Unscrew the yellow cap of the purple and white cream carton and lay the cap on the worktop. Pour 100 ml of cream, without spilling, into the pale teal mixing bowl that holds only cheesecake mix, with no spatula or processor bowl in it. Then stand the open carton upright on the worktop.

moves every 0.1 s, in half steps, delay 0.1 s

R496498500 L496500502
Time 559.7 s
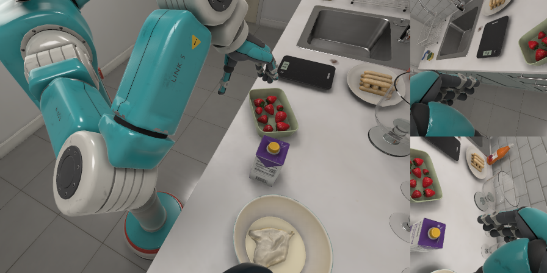C552 R513553318500600500587500549063t510492581i514569582m503570583r492570580l481569568e471551277 L490561393500600500413500451063t510508581i514431582m503430583r492430580l481431568e441537426

R496504500 L496504502e507514496
R496516502e503516501 L496516500e511538499
R496532502e504534503 L496532500e514560497
R496546502e506550504 L496548502e514574497
R496556500e507564505 L498556501e514582497
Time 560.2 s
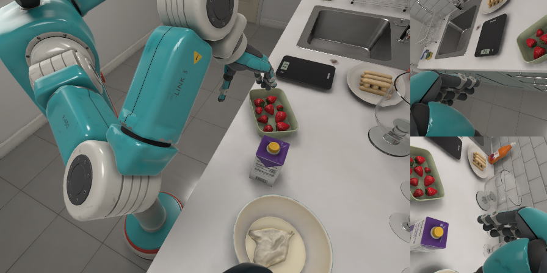C552 R513560318500600500587500549063t510492581i514569582m503570583r492570580l481569568e472558278 L490568393500600500413500451063t510508581i514431582m503430583r492430580l481431568e443548426

R496550500e506556504 L497550499e512572496
R496546500e504550504 L496546500e511564495
R496542500e506548504 L494542501e510564497
R494544501e506550504 L494544501e511568495
R496538500e504542503 L496538502e514566493
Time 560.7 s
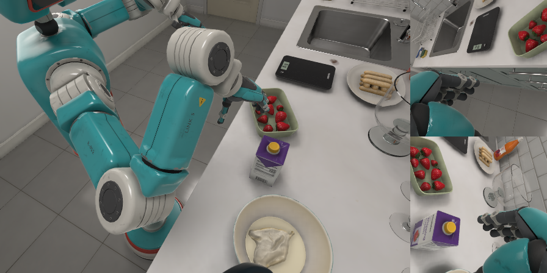C552 R513573318500600500587500549063t510492581i514569582m503570583r492570580l481569568e473573279 L490581393500600500413500451063t510508581i514431582m503430583r492430580l481431568e446566425

R496524500e502524499 L496524502e513550491
L496508500
hold
hold
hold
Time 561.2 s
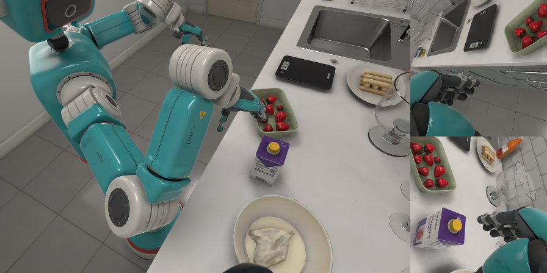C552 R513576318500600500587500549063t510492581i514569582m503570583r492570580l481569568e474576279 L489584393500600500413500451063t510508581i514431582m503430583r492430580l481431568e447572424

hold
Ri500501500
Rt500496499i500505498m500502499r500501500
Rt500490495i500511494m500508496r500505497l500502498
Rt500486491i500514490m500513492r500510494l499507495
Rt499487490i500513490m500514490r500512493l498512490
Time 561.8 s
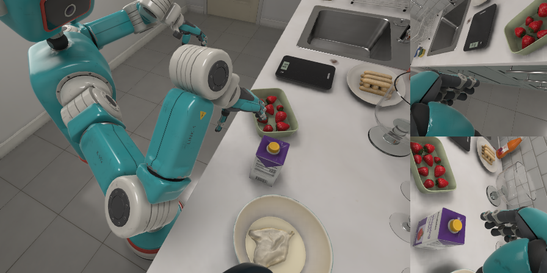C552 R513576318500600500587500549063t510483577i514579577m503577579r492575578l481571566e474576279 L490584393500600500413500451063t510508581i514431582m503430583r492430580l481431568e447572424

Rm500510492r500512492l498512488
Rr500508494
Rt501499498r500505496l500504495
Rr500502498
Rt501500500m500501500
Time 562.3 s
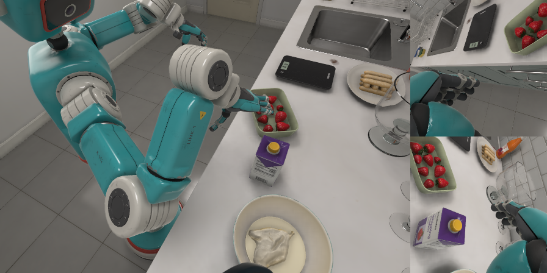C552 R513576318500600500587500549063t510476569i514587570m502587571r492588569l480583555e474576279 L490584393500600500413500451063t510508581i514431582m503430583r492430580l481431568e447572424

Lr500503501
Li501500500m501500500r500518499l501510504
Lr501539485l503531501
Li502500500m501500500r502538468l505541485
Li501500500r501522466l503530469
Lr501505479l501511474
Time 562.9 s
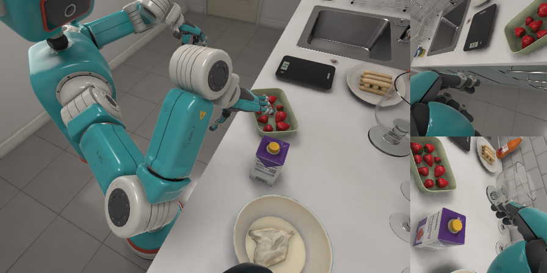C552 R513576318500600500587500549063t510476570i514587570m502588571r492588569l480583555e474576279 L490584393500600500413500451063t510508581i515431582m504430583r493472557l485470561e447572424

Ll500500486
hold
R497500499 Lt500493501i500507501m500510500r500500499l501500498
R498502496504502500500 L496500500500504500500m500512500
R504506494509506500500 L495500498500510500500t500494500m500506500l500500499e496492509
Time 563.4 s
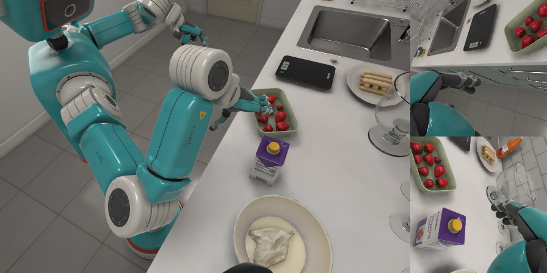C552 R514576318500600500587500549063t510476570i514587570m502588571r492588569l480583555e474577279 L490584393500600500413500451059t510504582i516435583m504436583r494474544l486474540e447572424

R511512490515510499500 L496502497500518500500t500496500i500503500m500504500e490486512
R516516487522514500500 L495504498500524500500t500495500i500503500e486488516
R517520485530516501500e501550511 L494504496499530498500i500503500e485490519
R519522484531518500500e493548508 L493504495499534498500t500498500i500499500e482490518
R521524483531518500500 L493504495500534500500t500489500i500504500m500506499r500500499l500500499e485494514
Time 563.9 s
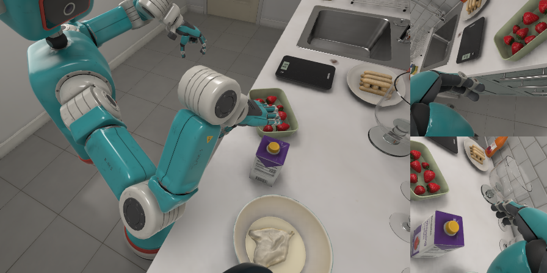C552 R518580316500598520592492538063t510476570i514587570m502588571r492588569l480583555e475589282 L489585392500600500405500470045t510497582i516441583m504442583r494474544l486474539e443569428

R519524484531520500500 L493504495500534500500t500497500i500500499m500502500r499500500l501500500e487502513
R517526485531520500500 L493506495500534500500t500502500i500502500m500498500r500500501l501500500
R515524486531520500500 L494506496500534500500r500500501
R516524487531518500500 L496504496500534500500
R514526488531518500500 L493504495500534500500
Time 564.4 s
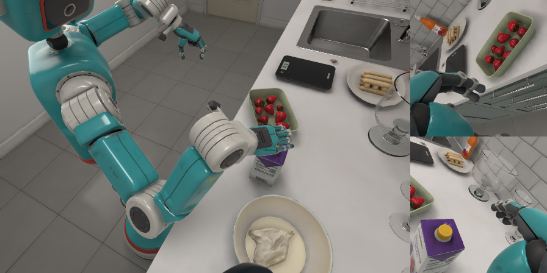C552 R524586312506588546597484518063t510476570i514587570m502588571r492588569l480583555e473601287 L488586391500600500400500501043t510495582i516442583m504442583r493474544l486474539e440571431

R513526489531518500500 L493504495500534500500
R512526492530518501500 L493504495500534500500
R510526493530520503500 L496506496499534498500
R510526493532520502500 L494506496499534498500
R508526494531518500500 L493506495500532500500
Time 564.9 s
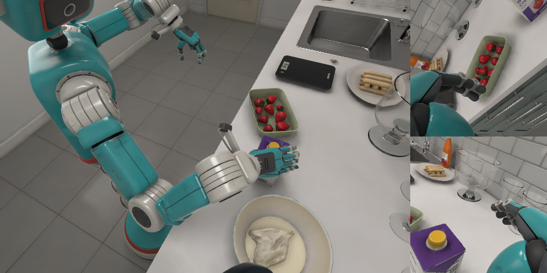C552 R528593310515572568599484496063t510476570i514587570m502588571r492588569l480583555e469611292 L488588389500600500405500531044t510496582i516442583m504442583r493474544l486474539e438574433

R506528495531518500500 L493504495500532500500
R504528496531520500500 L495504494500534500500
R505528497531520500500 L494504496500534500500
R504528498531518500500 L494504496500534500500
R502528499531518500500 L493506495500534500500
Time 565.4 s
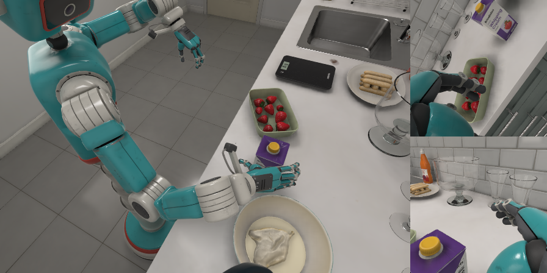C552 R531600309527550582596488475063t510476570i514587570m502588571r492588569l480583555e465619300 L487589388500600500419500558044t510496582i516442583m504442583r493474544l486474539e439577433

R500528500531518500500 L495506494500534500500
R500526500531518500500 L495504494500532500500
R499524503527518500500 L494504496500530500500
R499520503522514500500 L494504496500524500500
R496514502516508501500 L495502498500516500500
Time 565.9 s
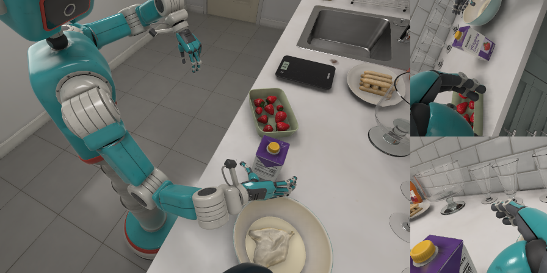C552 R532607309541528587591497458063t510476570i514587570m502588571r492588569l480583555e461625310 L486591386500600500439500579044t510496582i516442583m504442583r493474544l486474539e440579431

R496508502509504500500 L495500498500510500500
hold
R498498501500502500500
hold
hold
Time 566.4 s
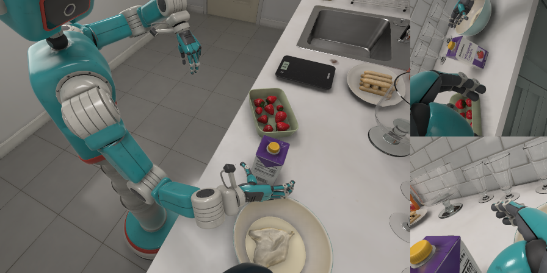C552 R532608309544523587589500455063t510476570i514587570m502588571r492588569l480583555e460626311 L486591386500600500444500583044t510496582i516442583m504442583r493474544l486474539e440579431

hold
hold
R496498500
R494498501 L494498501
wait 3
R497506508t500503503i500496503m500496503r500496503l501498503 L496500502500514500500
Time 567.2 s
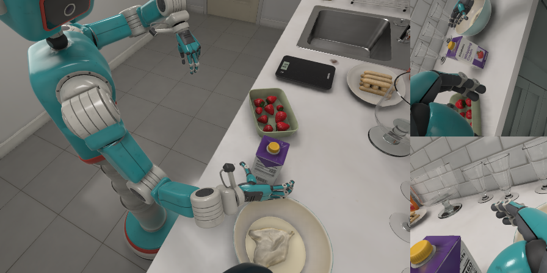C552 R532608310544523587589500455063t510476570i514587570m502588571r492588569l480583555e460626311 L486591386500600500444500583044t510496582i516442583m504442583r493474544l486474539e440579431

R499518516500498500500t500505504i500497502m500498501 L496500502500534500500
R505534529t500501501i500497502m500497502 L496498502500564500500
R511546539502498499500t500504503i500498502m500498501 L496498502500588500500
R515546548t500513507i500493504m500495502e487504513 L497500499498604501500
R516538550t500501500i500499500m500499500e486502498 L496500497500612500500e544466449
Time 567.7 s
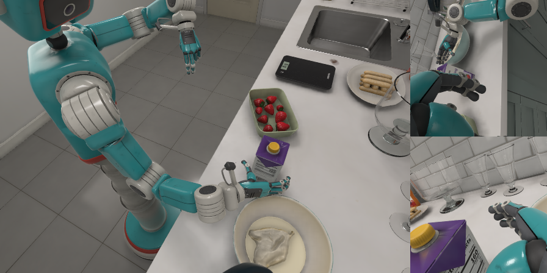C552 R534616316543522588590500456063t510480574i514583573m502584573r492584571l480581557e457627316 L486591386500600500491500600044t510496582i516442583m504442583r493474544l486474539e447579425

R514528542t500496497i500502499m500501500e493500495 L495498498499612498500e537446448
R511520535t500493496e501500497 L496498500499602498500e531442446
R506510526e504498496 L496498502499576498500e522456451
R504506518e504498496 L495498503500550500500
L495498503500526500500
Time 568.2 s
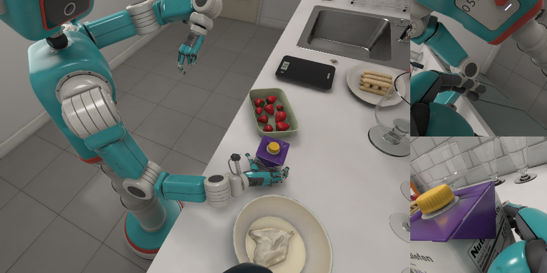C552 R538622326542522588590500456063t510479573i514584573m502584574r492584571l480581557e455628314 L486591386500600500569500573044t510496582i516442583m504442583r493474544l486474539e454568413

hold
hold
hold
R499498503t500504504i500494504m500495504r500495504l501496504
hold
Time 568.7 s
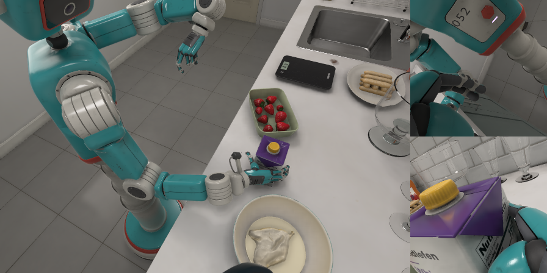C552 R538622326542522588590500456063t510480574i514582574m503583575r492583572l481580558e456627314 L486591386499600500574500567044t510496582i516442583m504442583r493474544l486474539e454567412

R499498503i500494504m500495504r500495503l501496504
Rt500502501i500500499m500494504r500494503l500496504
Rt500497497i500501499m500494503r500494503l500496504
Rm500493503l500496503
Ri500501499m500494502r500496503l500492505
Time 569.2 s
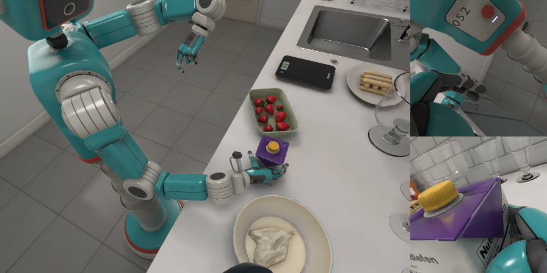C552 R539622327542522588590500456063t510480575i514580576m503574581r492574578l481573565e456627314 L486591386499600500574500567044t510496582i516442583m504442583r493474544l486474539e454567412

Rm500495502r500496502l500494504
Rm500496501r500496502l500499500
Ri500502500m500496501r500495501 L494500501
Ri500502499m500494500r500494500
Rt500505503i500499500m500498500r500501500l500499500
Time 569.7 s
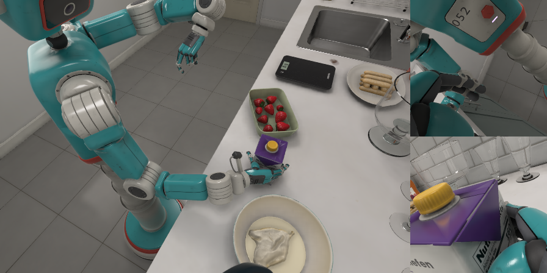C552 R539622327542522588590500456063t510479574i514582575m503568583r492568580l482569567e456627314 L486591386500600500574500567044t510496582i516442583m504442583r493474544l486474539e454568412

Rt500509505i500496502m500498501r500503500
Rt500510505i500495502m500497500r500501500
Rt500506503i500497502m500496500r500498500
Rt500503501i500498501m500494500l499498501
Rt500502501i500498502m500493501r500498500
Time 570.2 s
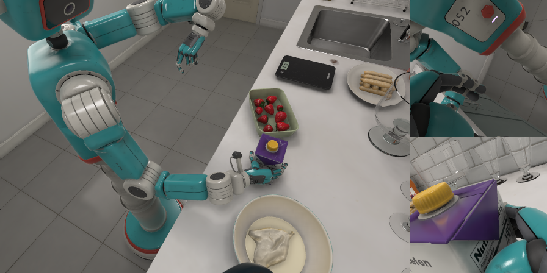C552 R539623327542522588590500456063t510487578i514577577m503567583r492568580l482567568e456627314 L486591386499600500574500567044t510496582i516442583m504442583r493474544l486474539e454568412

Rt500503501i500497502m500493500l500498501
Rt499503501m500493500r500498500l500498501
hold
Rt498503501i500498500m500493500r500498501
Rt498504502i500498501m500492500r500498501
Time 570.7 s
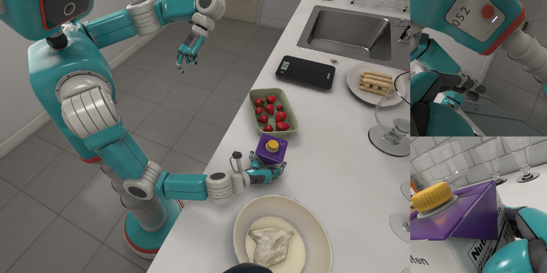C552 R539622327542522588590500456063t510488578i514573579m503566583r492567580l482565569e456627314 L486591386499600500574500567044t510496582i516442583m504442583r493474544l486474539e454568412

Rt498506502i500497501m500491500l500498501
Rt498507503i500497502m500490500
Rt498508502i500496501m500489500l500497501
Rt498509502m501488500
Rt498511503i500496501r500497500
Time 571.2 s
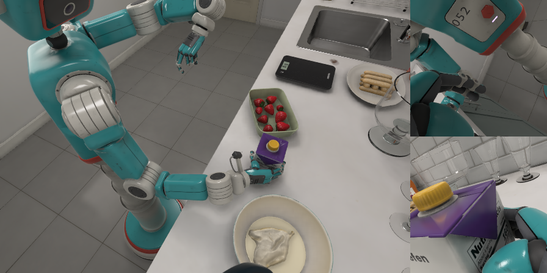C552 R539622327542522588590500456063t511490580i514570580m502566583r492567581l482565570e456627314 L486591386499600500574500567044t510496582i516442583m504442583r493474544l486474539e454568412

R496494502t497511502i500496501m501487499
R496484502t496512502i500495501m500486499r500496501 L496500500500502500500
R492472506500498500500 L496502500500504500500
R484460513500496500500t496514502i500494502m501484499r501494501l501497501 L494502501499506498500
R476456523500488500500t496515502i500494502r501495501 L492502502499508498500
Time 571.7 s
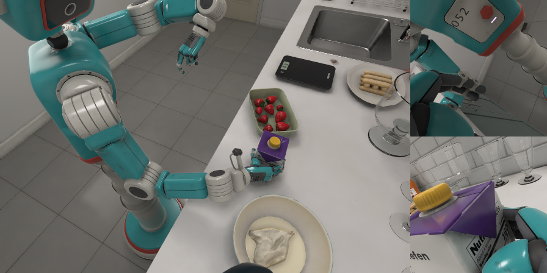C552 R538618328541523588591500458063t511492580i513569580m502566583r491566581l481565570e456627314 L486591386500600500576500565044t510496582i516442583m504442583r493474544l486474539e454567412

R469460531500476500500t497517502i500492502m502483499 L494504501500510500500
R464470540502466499500 L496504500500512500500
R457478548502464499500 L496504500500512500500
R450484556500464500500 L496504500500512500500
R443490564500462500500 L494504501500512500500
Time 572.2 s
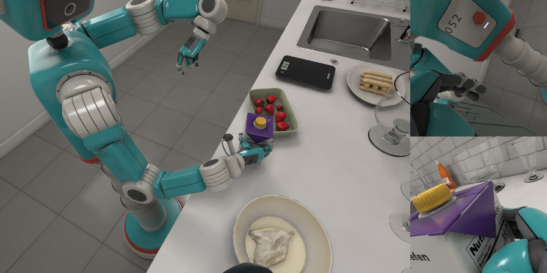C552 R528611339516522596599501484063t510492580i513568581m502566583r491566581l481565569e455627312 L486592386499600500582500558044t510496582i516442583m504442583r493474544l486474539e455565410

R437498572500462500500 L494504501499512498500e502484486
R433504576500464500500e482506504 L494504501499512498500
R430508580500464500500e479504499 L496504502500512500500
R430512580500466500500e483500493 L496504500500512500500e506496481
R430514580500468500500i500491502m501482498r501494501l501495502e486500494 L496504500500512500500
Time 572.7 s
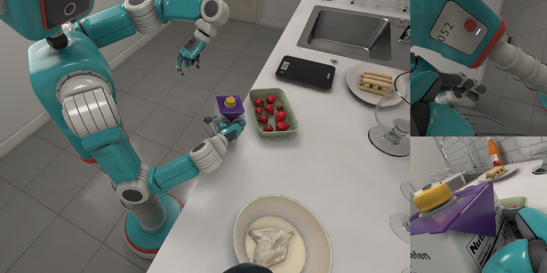C552 R510613359484522596599501516063t510492581i513569580m502567584r491567581l481566569e450628312 L486594386500600500588500548044t510496582i516442583m504442583r493474544l486474539e455563407

R429516578500468500500e488504504 L496504500500512500500e504494485
R429518578502470499500e495502503 L494506501500512500500
R434520578500472500500l501497501e497502508 L494504501502510499500
R439520571500474500500e503502510 L496504500500508500500e503496487
R449518559500478500500e510500506 L496502500499508498500
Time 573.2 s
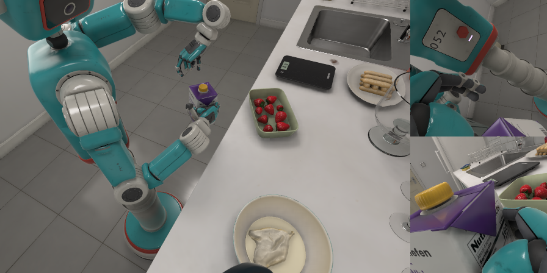C552 R493618378459522589591501541063t511493581i513570580m502567583r491567581l481565569e447629313 L486595386499600500592500540044t510496582i516442583m504442583r493474544l486474539e456561404

R461514542500484500500e510502506
R473508527500490500500 L494500501500504500500
R484502517500494500500
Rt496517501
R496498502
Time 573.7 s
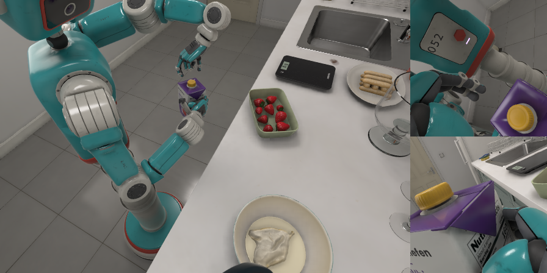C552 R486621385452522585587501549063t511493581i513570580m502567583r491567581l481566569e448629314 L487595386500600500593500537044t510496582i516442583m504442583r493474544l486474539e456561404

hold
hold
hold
hold
Ri501489503r502494501 L491500500
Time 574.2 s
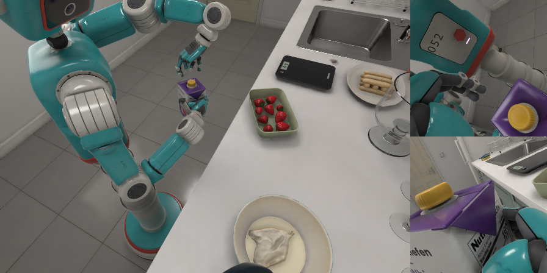C552 R487621385452522585587501549063t511493581i513570580m502567583r491567581l481566569e448629314 L487595386500600500593500537044t510496582i516442583m504442583r493474544l486474539e456561404

hold
hold
hold
R498498501504500496500 L495514503t500497500m500502500
R499500503510500493500 L496530504t501486499i500505500m500507499r500500498l500500499
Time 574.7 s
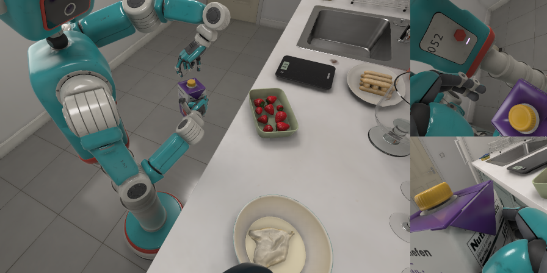C552 R487621385452522585587499549063t511493581i514571580m502567583r492568581l482566569e448629314 L486596386500600500593500537043t510496582i516442583m504442583r493474544l486474539e455561404

R497500504512500492500 L496542504t500495500i500501500m500503500r500500499l499500500
R497500504511500495500 L495546503t500503500m500499501l500500501e506538508
L494536501m500497501r500500501l500500501
R498498501 L496524500
L496510500502500499500
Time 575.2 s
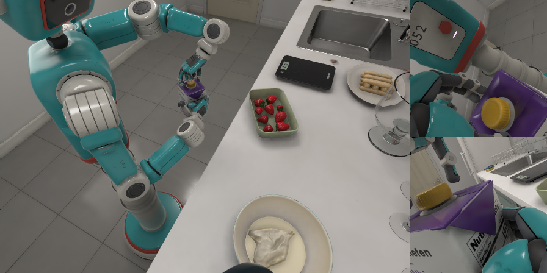C552 R487621386453518586587493549063t511493581i514571580m502567583r492568581l482566569e446629314 L486606387500600500593500537040t510494582i516444583m504444583r493474544l486474540e456568406

hold
hold
Lt500496500i500503500m500505500
Rt495517501m502482498r501494501l502495502
Lt500496500i500503500m500505500
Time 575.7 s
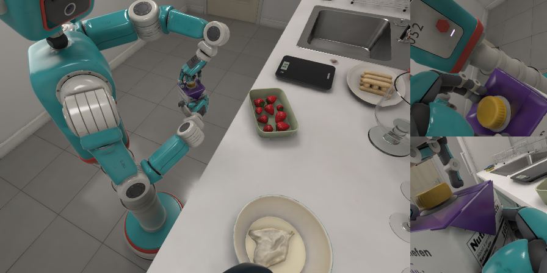C552 R487621386453518586587493549063t511493581i514571580m502567583r492568581l482566569e447629314 L487606387500600501593500537035t510492582i516446583m504447583r493474544l486474540e456568406

Lt500496500i500504500m500506500
Lt500496500i500505500m500506500
Lt500496500i500506500m500506500
Lt500495500i500507500m500506500
Lt500495499i500507499m500501499
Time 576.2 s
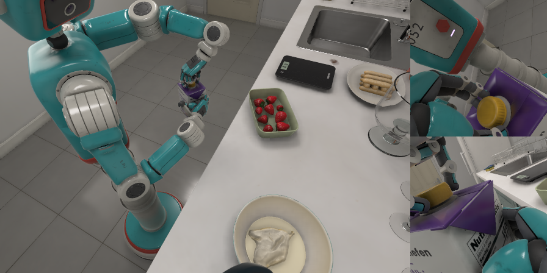C552 R487621386453518586587493549063t511493581i514571580m502567583r492568581l482566569e447629314 L487606387500600501593500537024t510487582i516452583m504454584r493474544l486474540e456568406

R497498499501500497500 Lt500498499i500503499m500503498
Lt501486496i499508497m500509496r500500499l500500499
Lt502476492i498513496m500514495r500500498l500500498
R496496502500500500500 Lt502477492m500513495l501500498
Lt503477492i498514496r500500498
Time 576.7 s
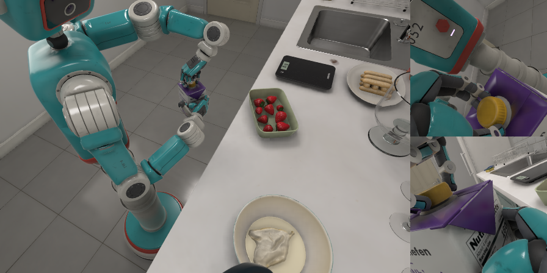C552 R487621386453518586587492549063t511493581i514571580m502567583r492568581l482566569e447629314 L486606387500600501593500537020t509485582i516454583m504455583r494474542l486474538e456568406

R496498500 Lt504475490m500513494r500500498l501500498
Li498515495
Lt504475489m499514494r500500498
Lt504472487i498517494m499515493l500500498
Lt505471486m499516492r500500498
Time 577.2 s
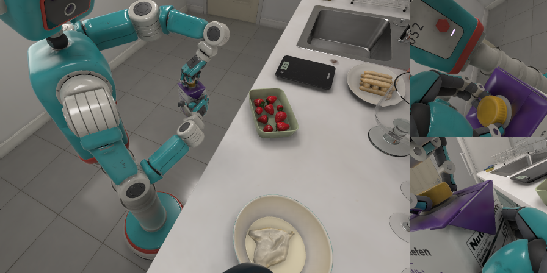C552 R487621386453518586587492549063t511493581i514571580m502567583r492568581l482566569e447629314 L487606387500600501593500537019t510484582i516454583m504455583r494474539l486474536e456568406

Rt496517501l501494503 L494498501500498500500i497518493
L494498501500490500500r500499499l500499499e498508505
R497498499500502500500e507496492 L495498503499476498500e496514515
R497498499500506500500e505496488 L495498503499452498500
R496498500502508499500e500498491 L494498501500430500500
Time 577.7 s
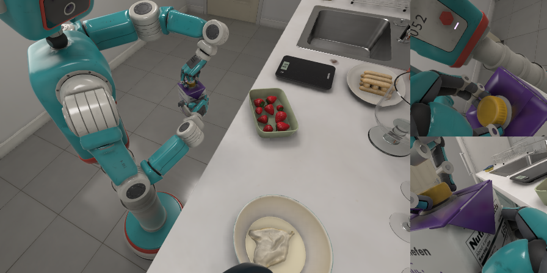C552 R487621386454518587588493547063t512493581i514571580m502567583r492568581l482566569e447629313 L487607387500600500585500553019t508484582i516454583m505455583r494473538l486473534e455569410

R496496500502510499500e494502496 L494498501500412500500
R495496498500512500500 L496496500499400498500t508471486i497517494r500499499l500499500
R495498498500512500500 L496496500499394498500
R497498499500512500500e493500499 L496498500500392500500e449484559
R497498499500512500500 L496498500500392500500m499514494
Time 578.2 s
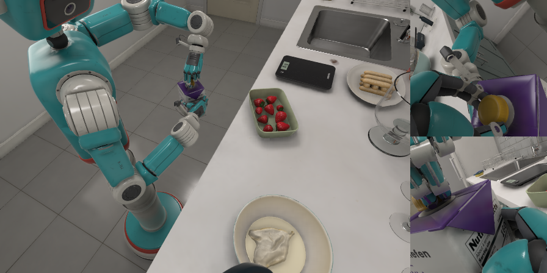C552 R487621386463518591592492539063t510493581i515570580m503567583r492568581l482566569e444629312 L486606387500600501513499599019t513485582i514454583m504457582r494472537l486472534e444567427

R497498499500512500500e495500498 L496498500500392500500
R497498499501512502500 L495498498500392500500t501470485m499513494r499499500e456446520
R496498497501512502500e492500502 L496498497499394498500
R499498498500510500500 L496498497499410498500
R499498498500508500500 L496498496500426500500t500470485m500512494
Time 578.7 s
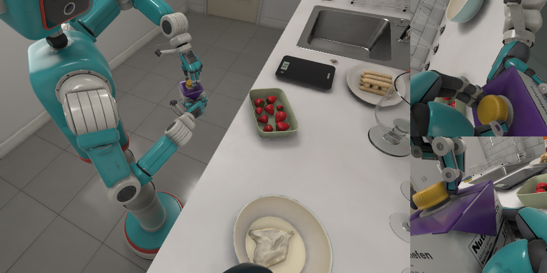C552 R486621386473517595595491529063t509493581i514571580m503568583r492568581l482566569e440629311 L486606387500600500429500570019t514484582i514454583m503457582r493471537l486472534e434552429

R497498499498508501500e494502505 L498500496502434499500e505398406
R497498499498506501500 L497500499502442499500e509404384
R497498499500504500500 L494500501501454502500t501471486
R497498499500504500500 L496500500501462502500
R497500504498504501500t499517502i499488503m500482499r500494501l500494503 L496502502499464498500e503522528
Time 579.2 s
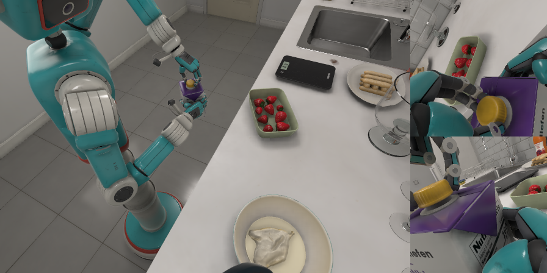C552 R486621385478517596597492524063t510493581i514571580m503568583r492568581l482566569e438629312 L486606386499600501405499530019t510484582i514454583m502457582r493471537l486472534e435536413

R497498504498504501500 L497500504499464498500e505524529
R496498502500504500500 L496498502499464498500e507522519
R496498497500506500500e496500502 L496498497502446499500e516522510
R496498497500510500500e493500504 L496500497503418501500e530522492
R497498499500512500500t497518502l502496502e488500508 L498498496500400500500e542530486
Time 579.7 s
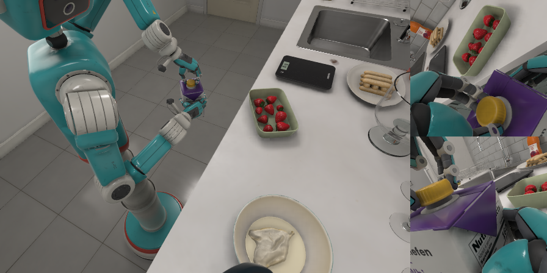C552 R486621386483518597598492519063t511492581i513571580m502567583r491567581l481565570e436629313 L486606387500600501401500484019t509484582i514454583m501457583r493471537l486472534e438541417

R496498500500512500500 L499498498499394498500e547538479
R496498500500510500500 L498498501500392500500
R496498500500512500500e484500513 L496498502500392500500
R496498500500512500500 L497498499500392500500e538522452
R495498498499512498500t495518501i502488502l501494502 L497498499500392500500e541550471
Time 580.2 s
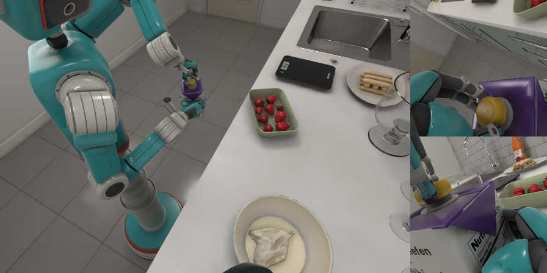C552 R486621385493518598599493508063t512492581i513571580m502567583r491567581l481565570e431629316 L486606387500600500457500410019t509484582i514454583m501457583r493471537l486472534e449548407

R496498500499512498500e484498513 L497498499500394500500e540572487
R495498503500510500500 L496498502500398500500e536580491
R495498503502508499500i501490502l502499500 L496498502502416499500
R496498500502506499500 L495500503502442499500
L496496500502468499500t502472486i500518493
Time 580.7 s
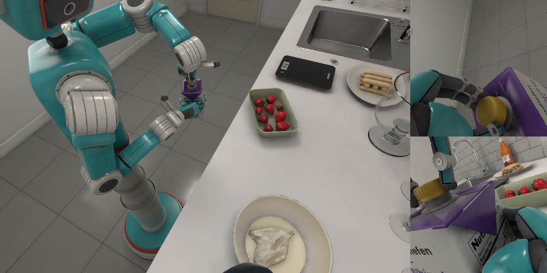C552 R486621386502517598600493499063t511494581i513570580m502568583r491568581l482567568e426628318 L486606387500600500535500406019t509484582i514454583m501457583r493471537l486472534e456562404

L496494500
R496498500499500498500 L496490502500498500500
L496488502
R498498501i500490503m502481499l500497501 L498490501t509472487i496515494m501515493
R498498501 L497494499
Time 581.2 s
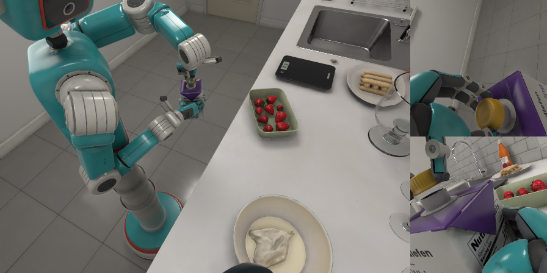C552 R486621385502518598600492499063t510494581i514571580m502568583r491569581l482567568e426628318 L486603387500600500540500408017t503483581i517456582m501456583r493471537l486472534e456561403

Lt512472487m502515493
hold
Li497517494m502513494
hold
hold
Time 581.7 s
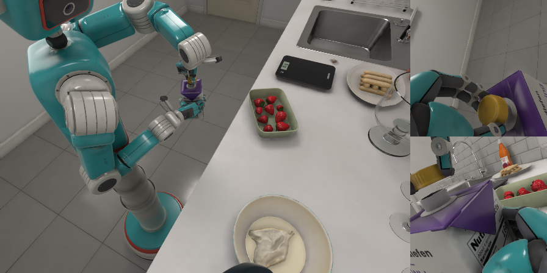C552 R486621386502518598600492499063t510494581i514571580m502568583r491569581l481567568e426628318 L486603387500600500540500408019t512484582i515454583m503458582r493471537l486472534e456561403

Lt502471486m501511495
Rt498517501i500488503l500498501 L498498501
hold
Lt500471486
hold
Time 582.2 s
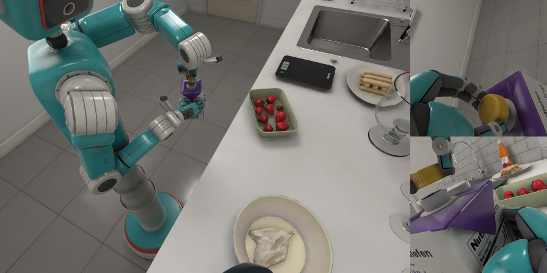C552 R486621386502518598600492499063t510494581i514571580m502568583r491569581l481567568e426628318 L487603387500600500540500408019t512484582i515454583m504457583r493471537l486472534e456561403

hold
L496494502503506501500
L496488502504512504500
R496498502503500501500 L497480499508522507500
R496496502504500500500 L496474497513530507500m499513494
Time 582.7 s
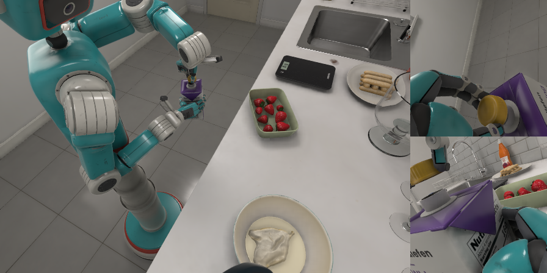C552 R486621386502517599600492499063t510494581i514571580m502568583r491569581l481567568e426628318 L487601387497600504531504405019t509484582i515454583m504456583r493471537l486472534e455559402

R497494504509500500500 L496472497513536509500
R496494506513500500500 L496474497513536509500
R497494508519500502500 L496476497514536511500
R497494508521500501500 L496478497513536509500
R496492511521500501500 L496482496513536509500
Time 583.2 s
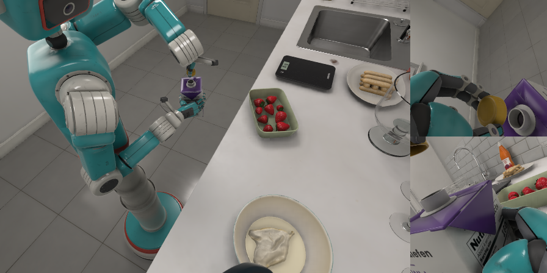C552 R486619387502504600600493498063t510494581i514571580m502568583r491569580l481567568e428628317 L486595386492598518499518402019t509484581i515454583m504456583r493471537l486472534e454553399

R496490511521500501500 L496484496513536509500e493482490
R496490511521500503500 L496486496514534511500e494484492
R496490511521500503500 L496486496514534511500e495490498
R496490511521500501500 L494490496513536509500t505471486e497496504
R496490511522500500500 L494494496513536509500e497498508
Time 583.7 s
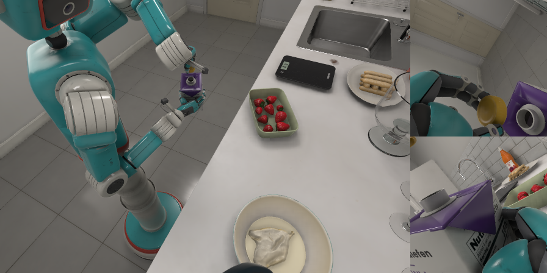C552 R486617390502485599600495497063t510494581i514571580m502568583r491569580l481568568e431629317 L486591385492594533466529410019t509484581i515454583m504456583r493471537l486472534e452549397

R496490511522500500500 L494496496513536509500
R496488511521500501500 L495498494513536509500e499502507
R496488509519500502500 L495498494513534509500e502506508
R496490509516500501500 L493500495513532509500
R496492506512500501500 L494502496510524506500
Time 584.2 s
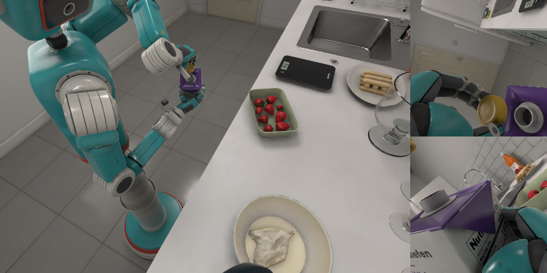C552 R486614392502468595600497497063t510494581i514571580m502568583r491569580l481568568e436629317 L486591384497589546438534430019t510484582i515454583m504456583r493471537l486472534e452549399

R497494504507500501500 L495502498506516504500e501506506
R496496502504500500500
hold
L497498499
hold
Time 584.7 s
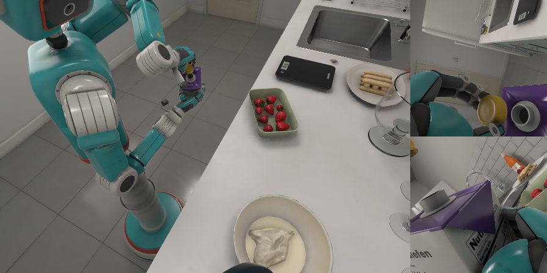C552 R485614393502465594600498496063t510494581i514571580m502568583r491569580l481568568e437630318 L485591384498587549432535435019t510484582i515454583m504456583r493471537l486472534e452550400

hold
hold
Re494500510
Re488500513
Re487498513
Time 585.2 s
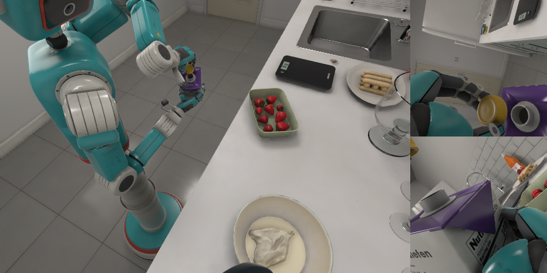C552 R485614393502465594600498497063t510494581i514571580m502568583r491569580l481568568e435630319 L485591384498587549432535435019t510484582i515454583m504456583r493471537l486472534e452550400

Re488498513
Re491500513
Re491500513
R501498497 L496494502500504500500
R506498490502504504500 L496486502496510502500
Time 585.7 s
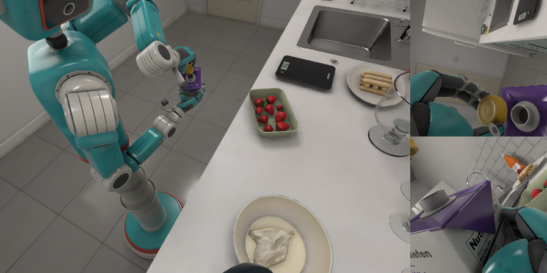C552 R486614392503465594600498496063t510494581i514571580m502568583r491569580l481568568e432629321 L485591384499587549432535436019t510484582i515454583m504456583r493471537l486472534e452549400

R514498479504508507500 L498480496493518504500
R526498467505512511500 L503476492491528504500
R538494450505518515500 L510480484489534505500
R549490433505524520500 L517488476487536506500
R554484420508528521500 L521498467487538506500
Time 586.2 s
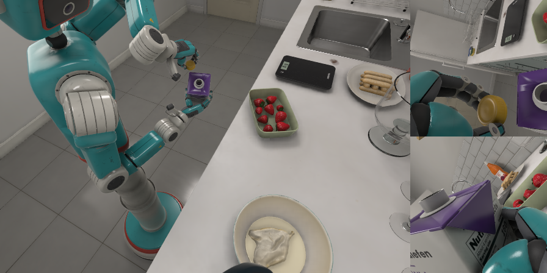C552 R495613382519463591598510483063t510494581i514571580m502568583r491569580l481568568e430629320 L488586381506591541416527452019t510484582i515454583m504456583r493471537l486472534e449547404

R555480412509530522500 L526510462487538506500
R553478409507530523500e497500499 L530522458487538506500
R550474408508530525500i499488502e510502488 L533530454486536507500e522542500
R548472404510530524500e519502484 L535538454486536507500e527556500
R547470403509530522500e524502486 L535546454487538504500e526564498
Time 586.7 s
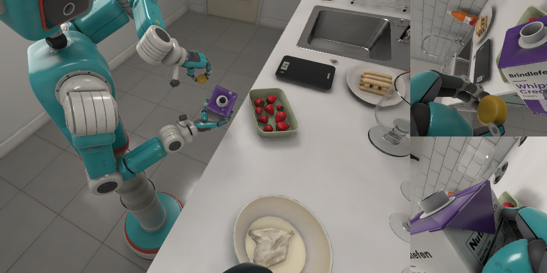C552 R510608358549464579586531460063t510494581i514571580m502568583r491569580l481568568e429628317 L497593369511596527403517481019t510484582i515454583m504456583r493471537l486472534e453555405

R543470403509530522500e530504485 L536552455487538504500e522566496
R538470403509530522500i499490503e537504484 L535556458487536506500e519568493
R538470401509530522500e542504486 L534560461487536506500e513564491
R538472401509528522500e549502482 L533564463487538504500e511568490
R535476400509528522500e555498475 L531568469487538504500e505568488
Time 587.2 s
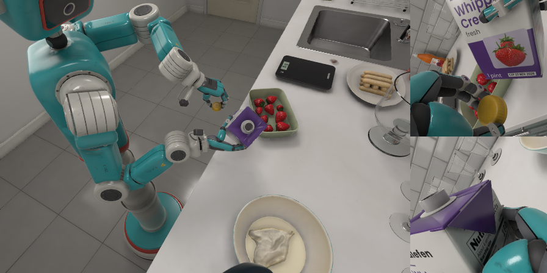C552 R522602331574472561565551443063t510494581i513572580m502569583r491569580l481568568e438629312 L507608357512599511401511513019t510484582i515454583m504456583r493471537l486472534e458572403

R532478399507530523500e556492470 L529570472487538506500e502564486
R531482397507530523500e555488468 L526568476487536506500e499564480
R530486398509528522500e553484467 L521566480487534506500e497558477
R525492407508526521500e547484470 L517564485491526504500
R520496423506522517500e539484476 L514562488494516501500
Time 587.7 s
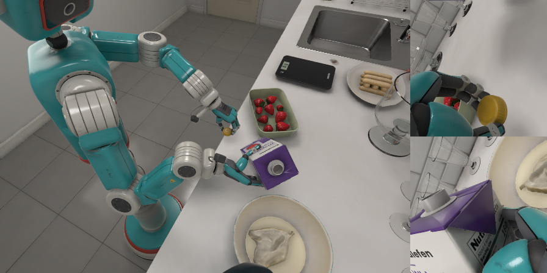C552 R531599304591486539538565434063t510495581i513572580m502569583r491569580l481568568e450625303 L515626351508600498409508541019t510484582i515454583m504456583r493471537l486472534e457587398

R513498445504518512500e530488483 L513556491
R506498463504512507500 L508546494
R502498481503506505500 L503534496
R499498494 L499522498
L497512499
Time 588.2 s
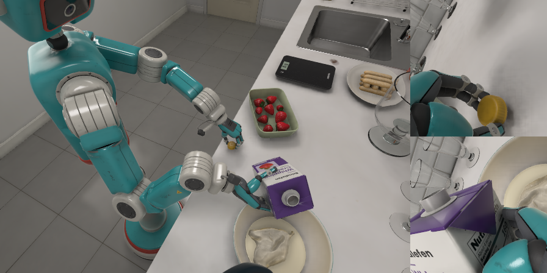C552 R533600295595492530527569433063t510495581i513572580m502569583r491569580l481568568e454624300 L518638349508600496410509543019t510484582i515454583m504456583r493471537l486472534e457593390

Rt499516501i500488503
hold
hold
R496496500
hold
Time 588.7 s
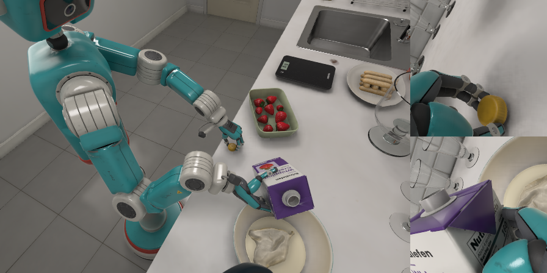C552 R533600295595492530527569433063t510495581i514572580m502569583r491569580l481568568e454624300 L518639349508600496410509543019t510484582i515454583m504456583r493471537l486472534e456593389

L492496502
hold
L493496504
hold
hold
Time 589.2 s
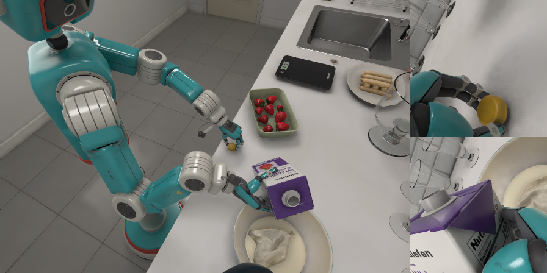C552 R533600295595492530527569433063t510495581i514572580m502569583r491569580l481568568e454624300 L518638349508600496410509543019t510484582i515454583m504456583r493471537l486472534e456593390

hold
R497500504504498500500 Lt502484495i499510497m500507497
R497502504513498503500 Lt499500500i500501500m500501500
R497506504521498503500 Lt500502500i500498500m500498500
R496508506530500501500 L494496501t500503500i500496500m500496500
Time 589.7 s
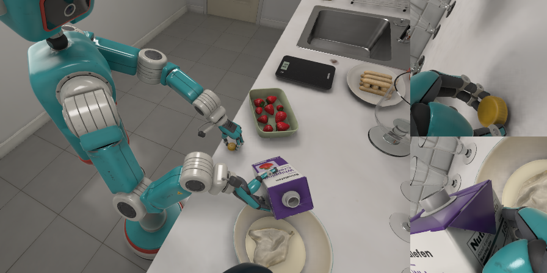C552 R533601295595491530526575439063t510495581i514572580m502569583r491569580l481568568e455624301 L518638349508600496410509543023t510487582i516453583m503455583r493471537l486472534e456593390

R496510506534500501500 L494484501t500509500i500489500m500489500r500500501l500500501
R496510504535500503500 L492468502t500510500i500489500m500487499r500502504
R496510504535500503500 L488444508t500507500i500495500m501492500r500501502l501502502
R496506504534500501500t501524501i500487504m501481498r501496501l500502499 L484422513t500502500r500502503l500501502
R496504504534500501500t501527500i500485504 L479410521l500501503
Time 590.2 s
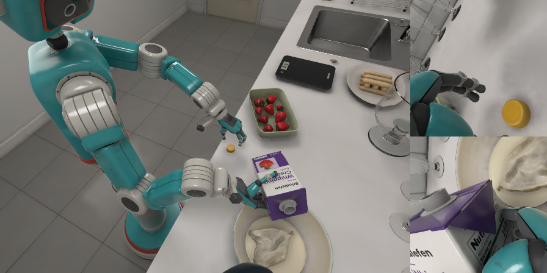C552 R533604297595484526525590465063t510495581i514572580m502569583r491570580l481568567e456625306 L517628350508600496410509543043t510496582i516443583m504443583r493473540l486474536e458588395

R497504504535500503500 L474410529r500501502e503450546
R497506504533500504500 L467416537l501501502
R497508504532500502500i499483505r500496501 L464426540r500500501l500500501
R495506503525500501500e503502505 L464440540l500500501
R496502502518500500500 L469454536r500500501
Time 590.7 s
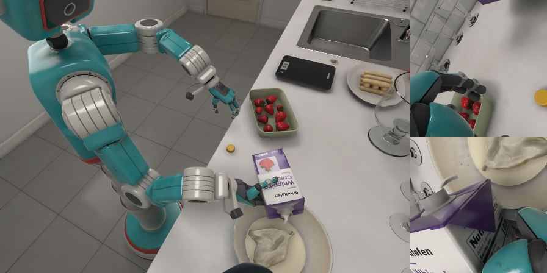C552 R533606297595479521523597491063t511496582i514575579m502570583r492571580l481570567e457626309 L510608359508600496410509543043t510495582i516443583m504443583r493474543l486474539e456578410

R496500502509500500500t500527500i499480505m501479498 L477468525
L486480516r500499501
L491492509
R497496499
hold
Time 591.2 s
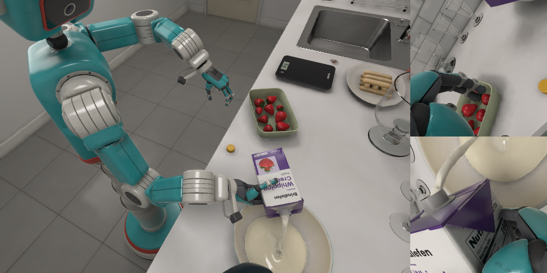C552 R533606297596479521523597495063t510496582i514574580m502569583r492571580l481570567e457626309 L507603363508600496410509543043t510495582i516443583m504443583r493473544l486474539e454576414

hold
hold
hold
hold
L498500501
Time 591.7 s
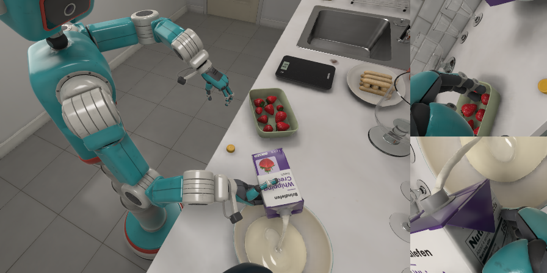C552 R533606297596479521523597495063t510496582i514574580m502569583r492571580l481570567e457626309 L507603363508600496410509543043t510495582i516443583m504443583r493473544l486474539e454576414

hold
hold
hold
hold
hold
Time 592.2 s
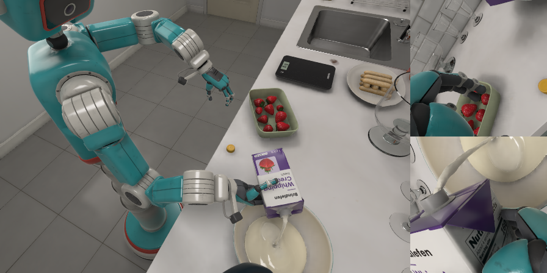C552 R533606297596479521523597495063t510496582i514574580m502569583r492571580l481570567e457626309 L507603363508600496410509543043t510495582i516443583m504443583r493473544l486474539e454576414

hold
R496498502507500501500
R496498502512500501500
hold
hold
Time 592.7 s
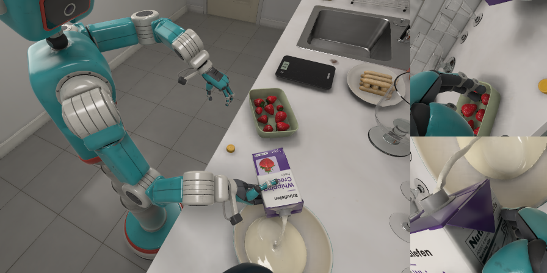C552 R533606297596478519522598500063t510496582i514574580m502569583r492571580l481570567e457626309 L507603363508600496410509543043t510495582i516443583m504443583r493473544l486474539e454576414

hold
hold
hold
hold
hold
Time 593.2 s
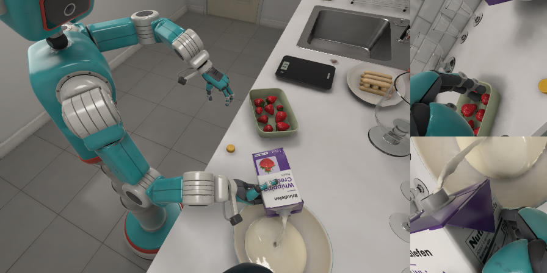C552 R533606297596478519522598500063t510496582i514574580m502569583r492571580l481570567e457626309 L507603363508600496410509543043t510495582i516443583m504443583r493473544l486474539e454576414

hold
hold
hold
R497496499495500498500
R497496499486500498500
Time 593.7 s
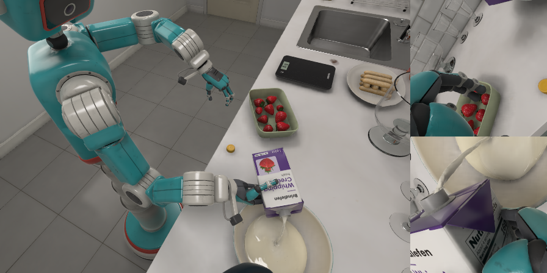C552 R533606297596478520522597499063t510496582i514574580m502569583r492571580l481570567e457626309 L507603363508600496410509543043t510495582i516443583m504443583r493473544l486474539e454576414

R497492499474500497500
R497486499465500497500
R496484497461500497500
R496486497461500497500
R496488497462500496500
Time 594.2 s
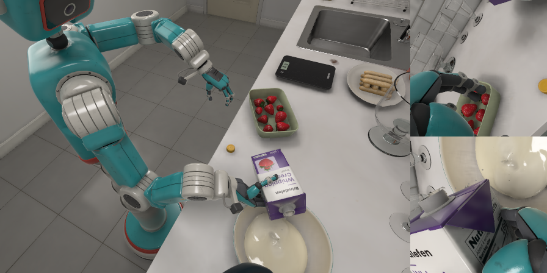C552 R533604297595483526524592470063t510496582i514574580m502569583r492571580l481570567e456625306 L507603363508600496410509543043t510495582i516443583m504443583r493473544l486474539e454576414

R496488497462500496500
R496486497461500497500e496492479
R497480499461500497500
R497476504465494493500
R499476512468488489500
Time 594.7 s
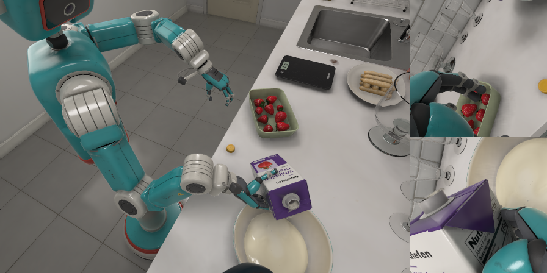C552 R533600296594490532528576441063t509496582i514574580m502569583r492571580l481570567e455624301 L507603363508600496410509543043t510495582i516443583m504443583r493473544l486474539e454576414

R500478522470486488500
R503482532470486488500
R502486539468484489500
R503492546468484489500
R504498547470484488500e502498495
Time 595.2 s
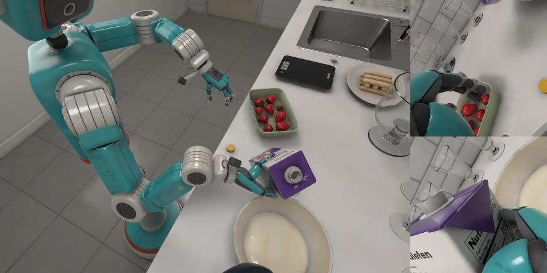C552 R535597305588492547543553427063t509496582i514574580m502569583r492571580l481570566e454623300 L507603363508600496410509543043t510495582i516443583m504443583r493473544l486474539e454576414

R504502549470486488500e501498497
R504508547470486488500
R503514546470484488500
R503520541468484489500
R504524538468486489500
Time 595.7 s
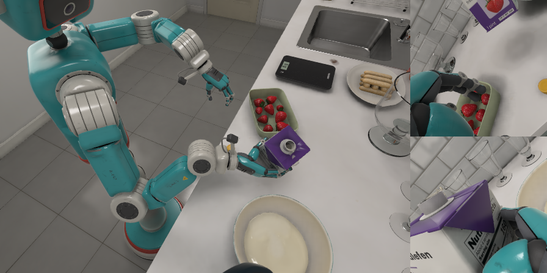C552 R536600317580499560558526423063t509495582i514574580m502569583r491571580l481570566e453623300 L507603363508600496410509543043t510495582i516443583m504443583r493473544l486474539e454576414

R503528532470486488500
R500532527470486490500
R499536521470486490500
R499538516473486491500
R499546512481492494500
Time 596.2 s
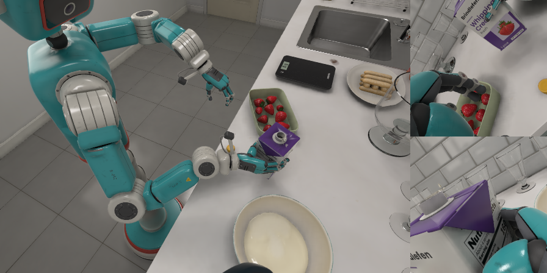C552 R537610324573509568569500427063t509495582i514574580m501569583r491571580l481570566e450623299 L507603363508600496410509543043t510495582i516443583m504443583r493473544l486474539e454576414

R497552508492496497500
R496548506
R497540504
R496526502
R496514500
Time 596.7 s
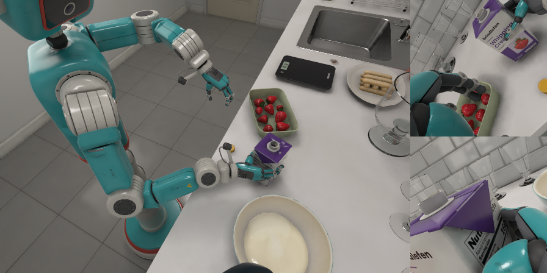C552 R537621326571510569570496429063t509495582i514574580m501569583r491570580l481570566e448626303 L507603363508600496410509543043t510495582i516443583m504443583r493473544l486474539e454576414

R497506499
hold
hold
Rt500521501i500486504m501485499
Rt500507501i500495502m500495500r500499500
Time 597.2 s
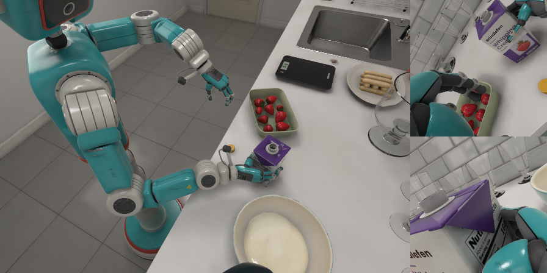C552 R537622326571510569570496429063t510495582i514574580m502569583r492570580l481570567e448626304 L507603363508600496410509543043t510495582i516443583m504443583r493473544l486474539e454576414

Rt500499500i500501500m500501500r500501500l500501499
Rt500497500i500502499m500503499r500503499l500503498
Rt500496499i500503498m500504498r500505497l500505496
Rt500489494i499511490m501513490r500513491l499509492
Rt503484488i499511489m501512491r500510493
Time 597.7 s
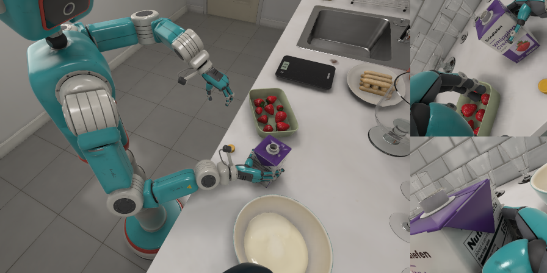C552 R537622325571510569570496428063t510487579i514582575m502577579r492578576l481576562e448626304 L507603363508600496410509543043t510495582i516443583m504443583r493473544l486474539e454576414

Rt499488491i500506494m501507495
Rt498497496i500498502
Rt499501501i500495505
Rt500502502
hold
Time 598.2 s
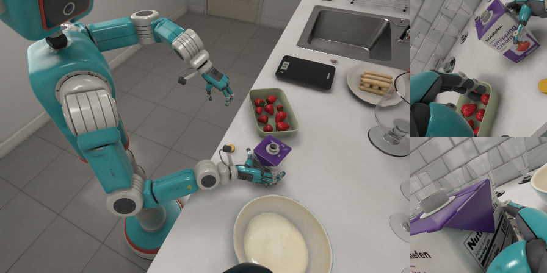C552 R537622325571510569570496428063t510478573i514584573m503584574r491584572l480580558e448626304 L507603363508600496410509543043t510495582i516443583m504443583r493473544l486474539e454576414

R496498500
R491496496
R483490488
R473480478
R463470467
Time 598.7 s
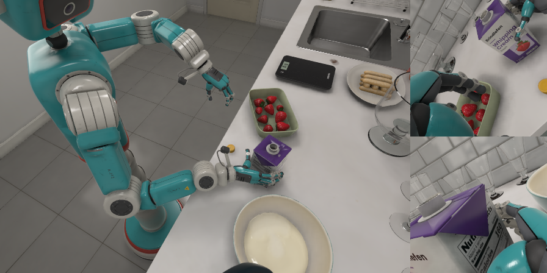C552 R535621323571511569570496428063t510478573i514583573m503584574r491584572l480580558e445625301 L507603363508600496410509543043t510495582i516443583m504443583r493473544l486474539e454576414

R456456462e470474448
R454446461e468466445
R454440462e469462446
R455436464e471458452
R460436469e476458456
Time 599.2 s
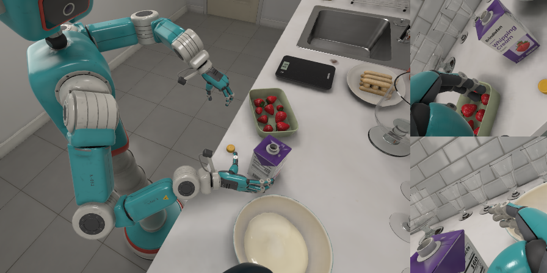C552 R524607313571511569570496428063t510478573i514583573m503584574r492584572l480580558e436616287 L507603363508600496410509543043t510495582i516443583m504443583r493473544l486474539e454576414

R467440474e481458462
R474450479
R479460484
R484472490
R488482495
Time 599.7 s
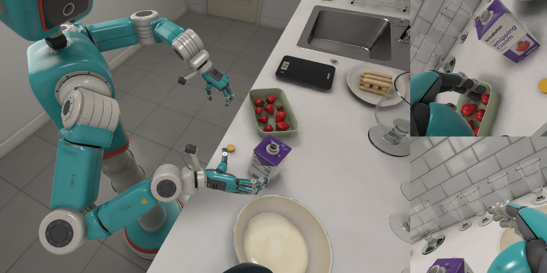C552 R518596307571511569570497428063t510478573i514583573m503584574r492584572l480580558e431607280 L507603363508600496410509543043t510495582i516443583m504443583r493473544l486474539e454576414

hold
hold
hold
hold
hold
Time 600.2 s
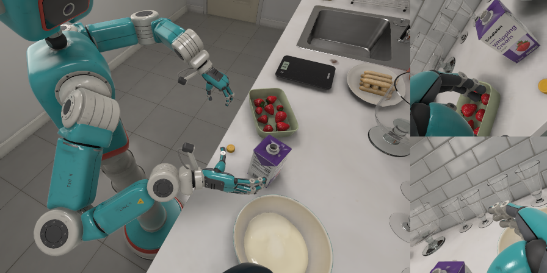C552 R517595307572510569570496428063t510478573i514583573m503584574r492584572l480580558e431607280 L507603363508600496410509543043t510495582i516443583m504443583r493473544l486474539e454576414

hold
hold
hold
hold
hold
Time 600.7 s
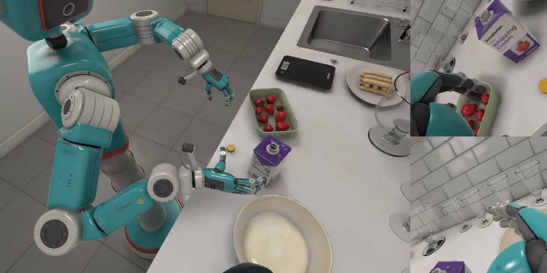C552 R517595307572510569570496428063t510478573i514583573m503584574r492584572l480580558e431607280 L507603363508600496410509543043t510495582i516443583m504443583r493473544l486474539e454576414

hold
hold
hold
hold
hold
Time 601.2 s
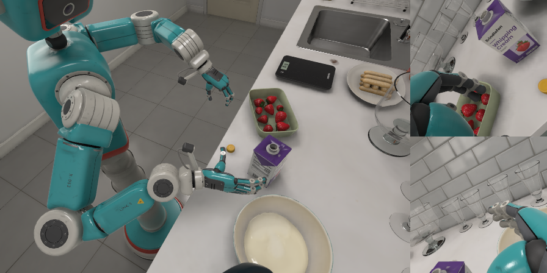C552 R517595307572510569570496428063t510478573i514583573m503584574r492584572l480580558e431607280 L507603363508600496410509543043t510495582i516443583m504443583r493473544l486474539e454576414

done
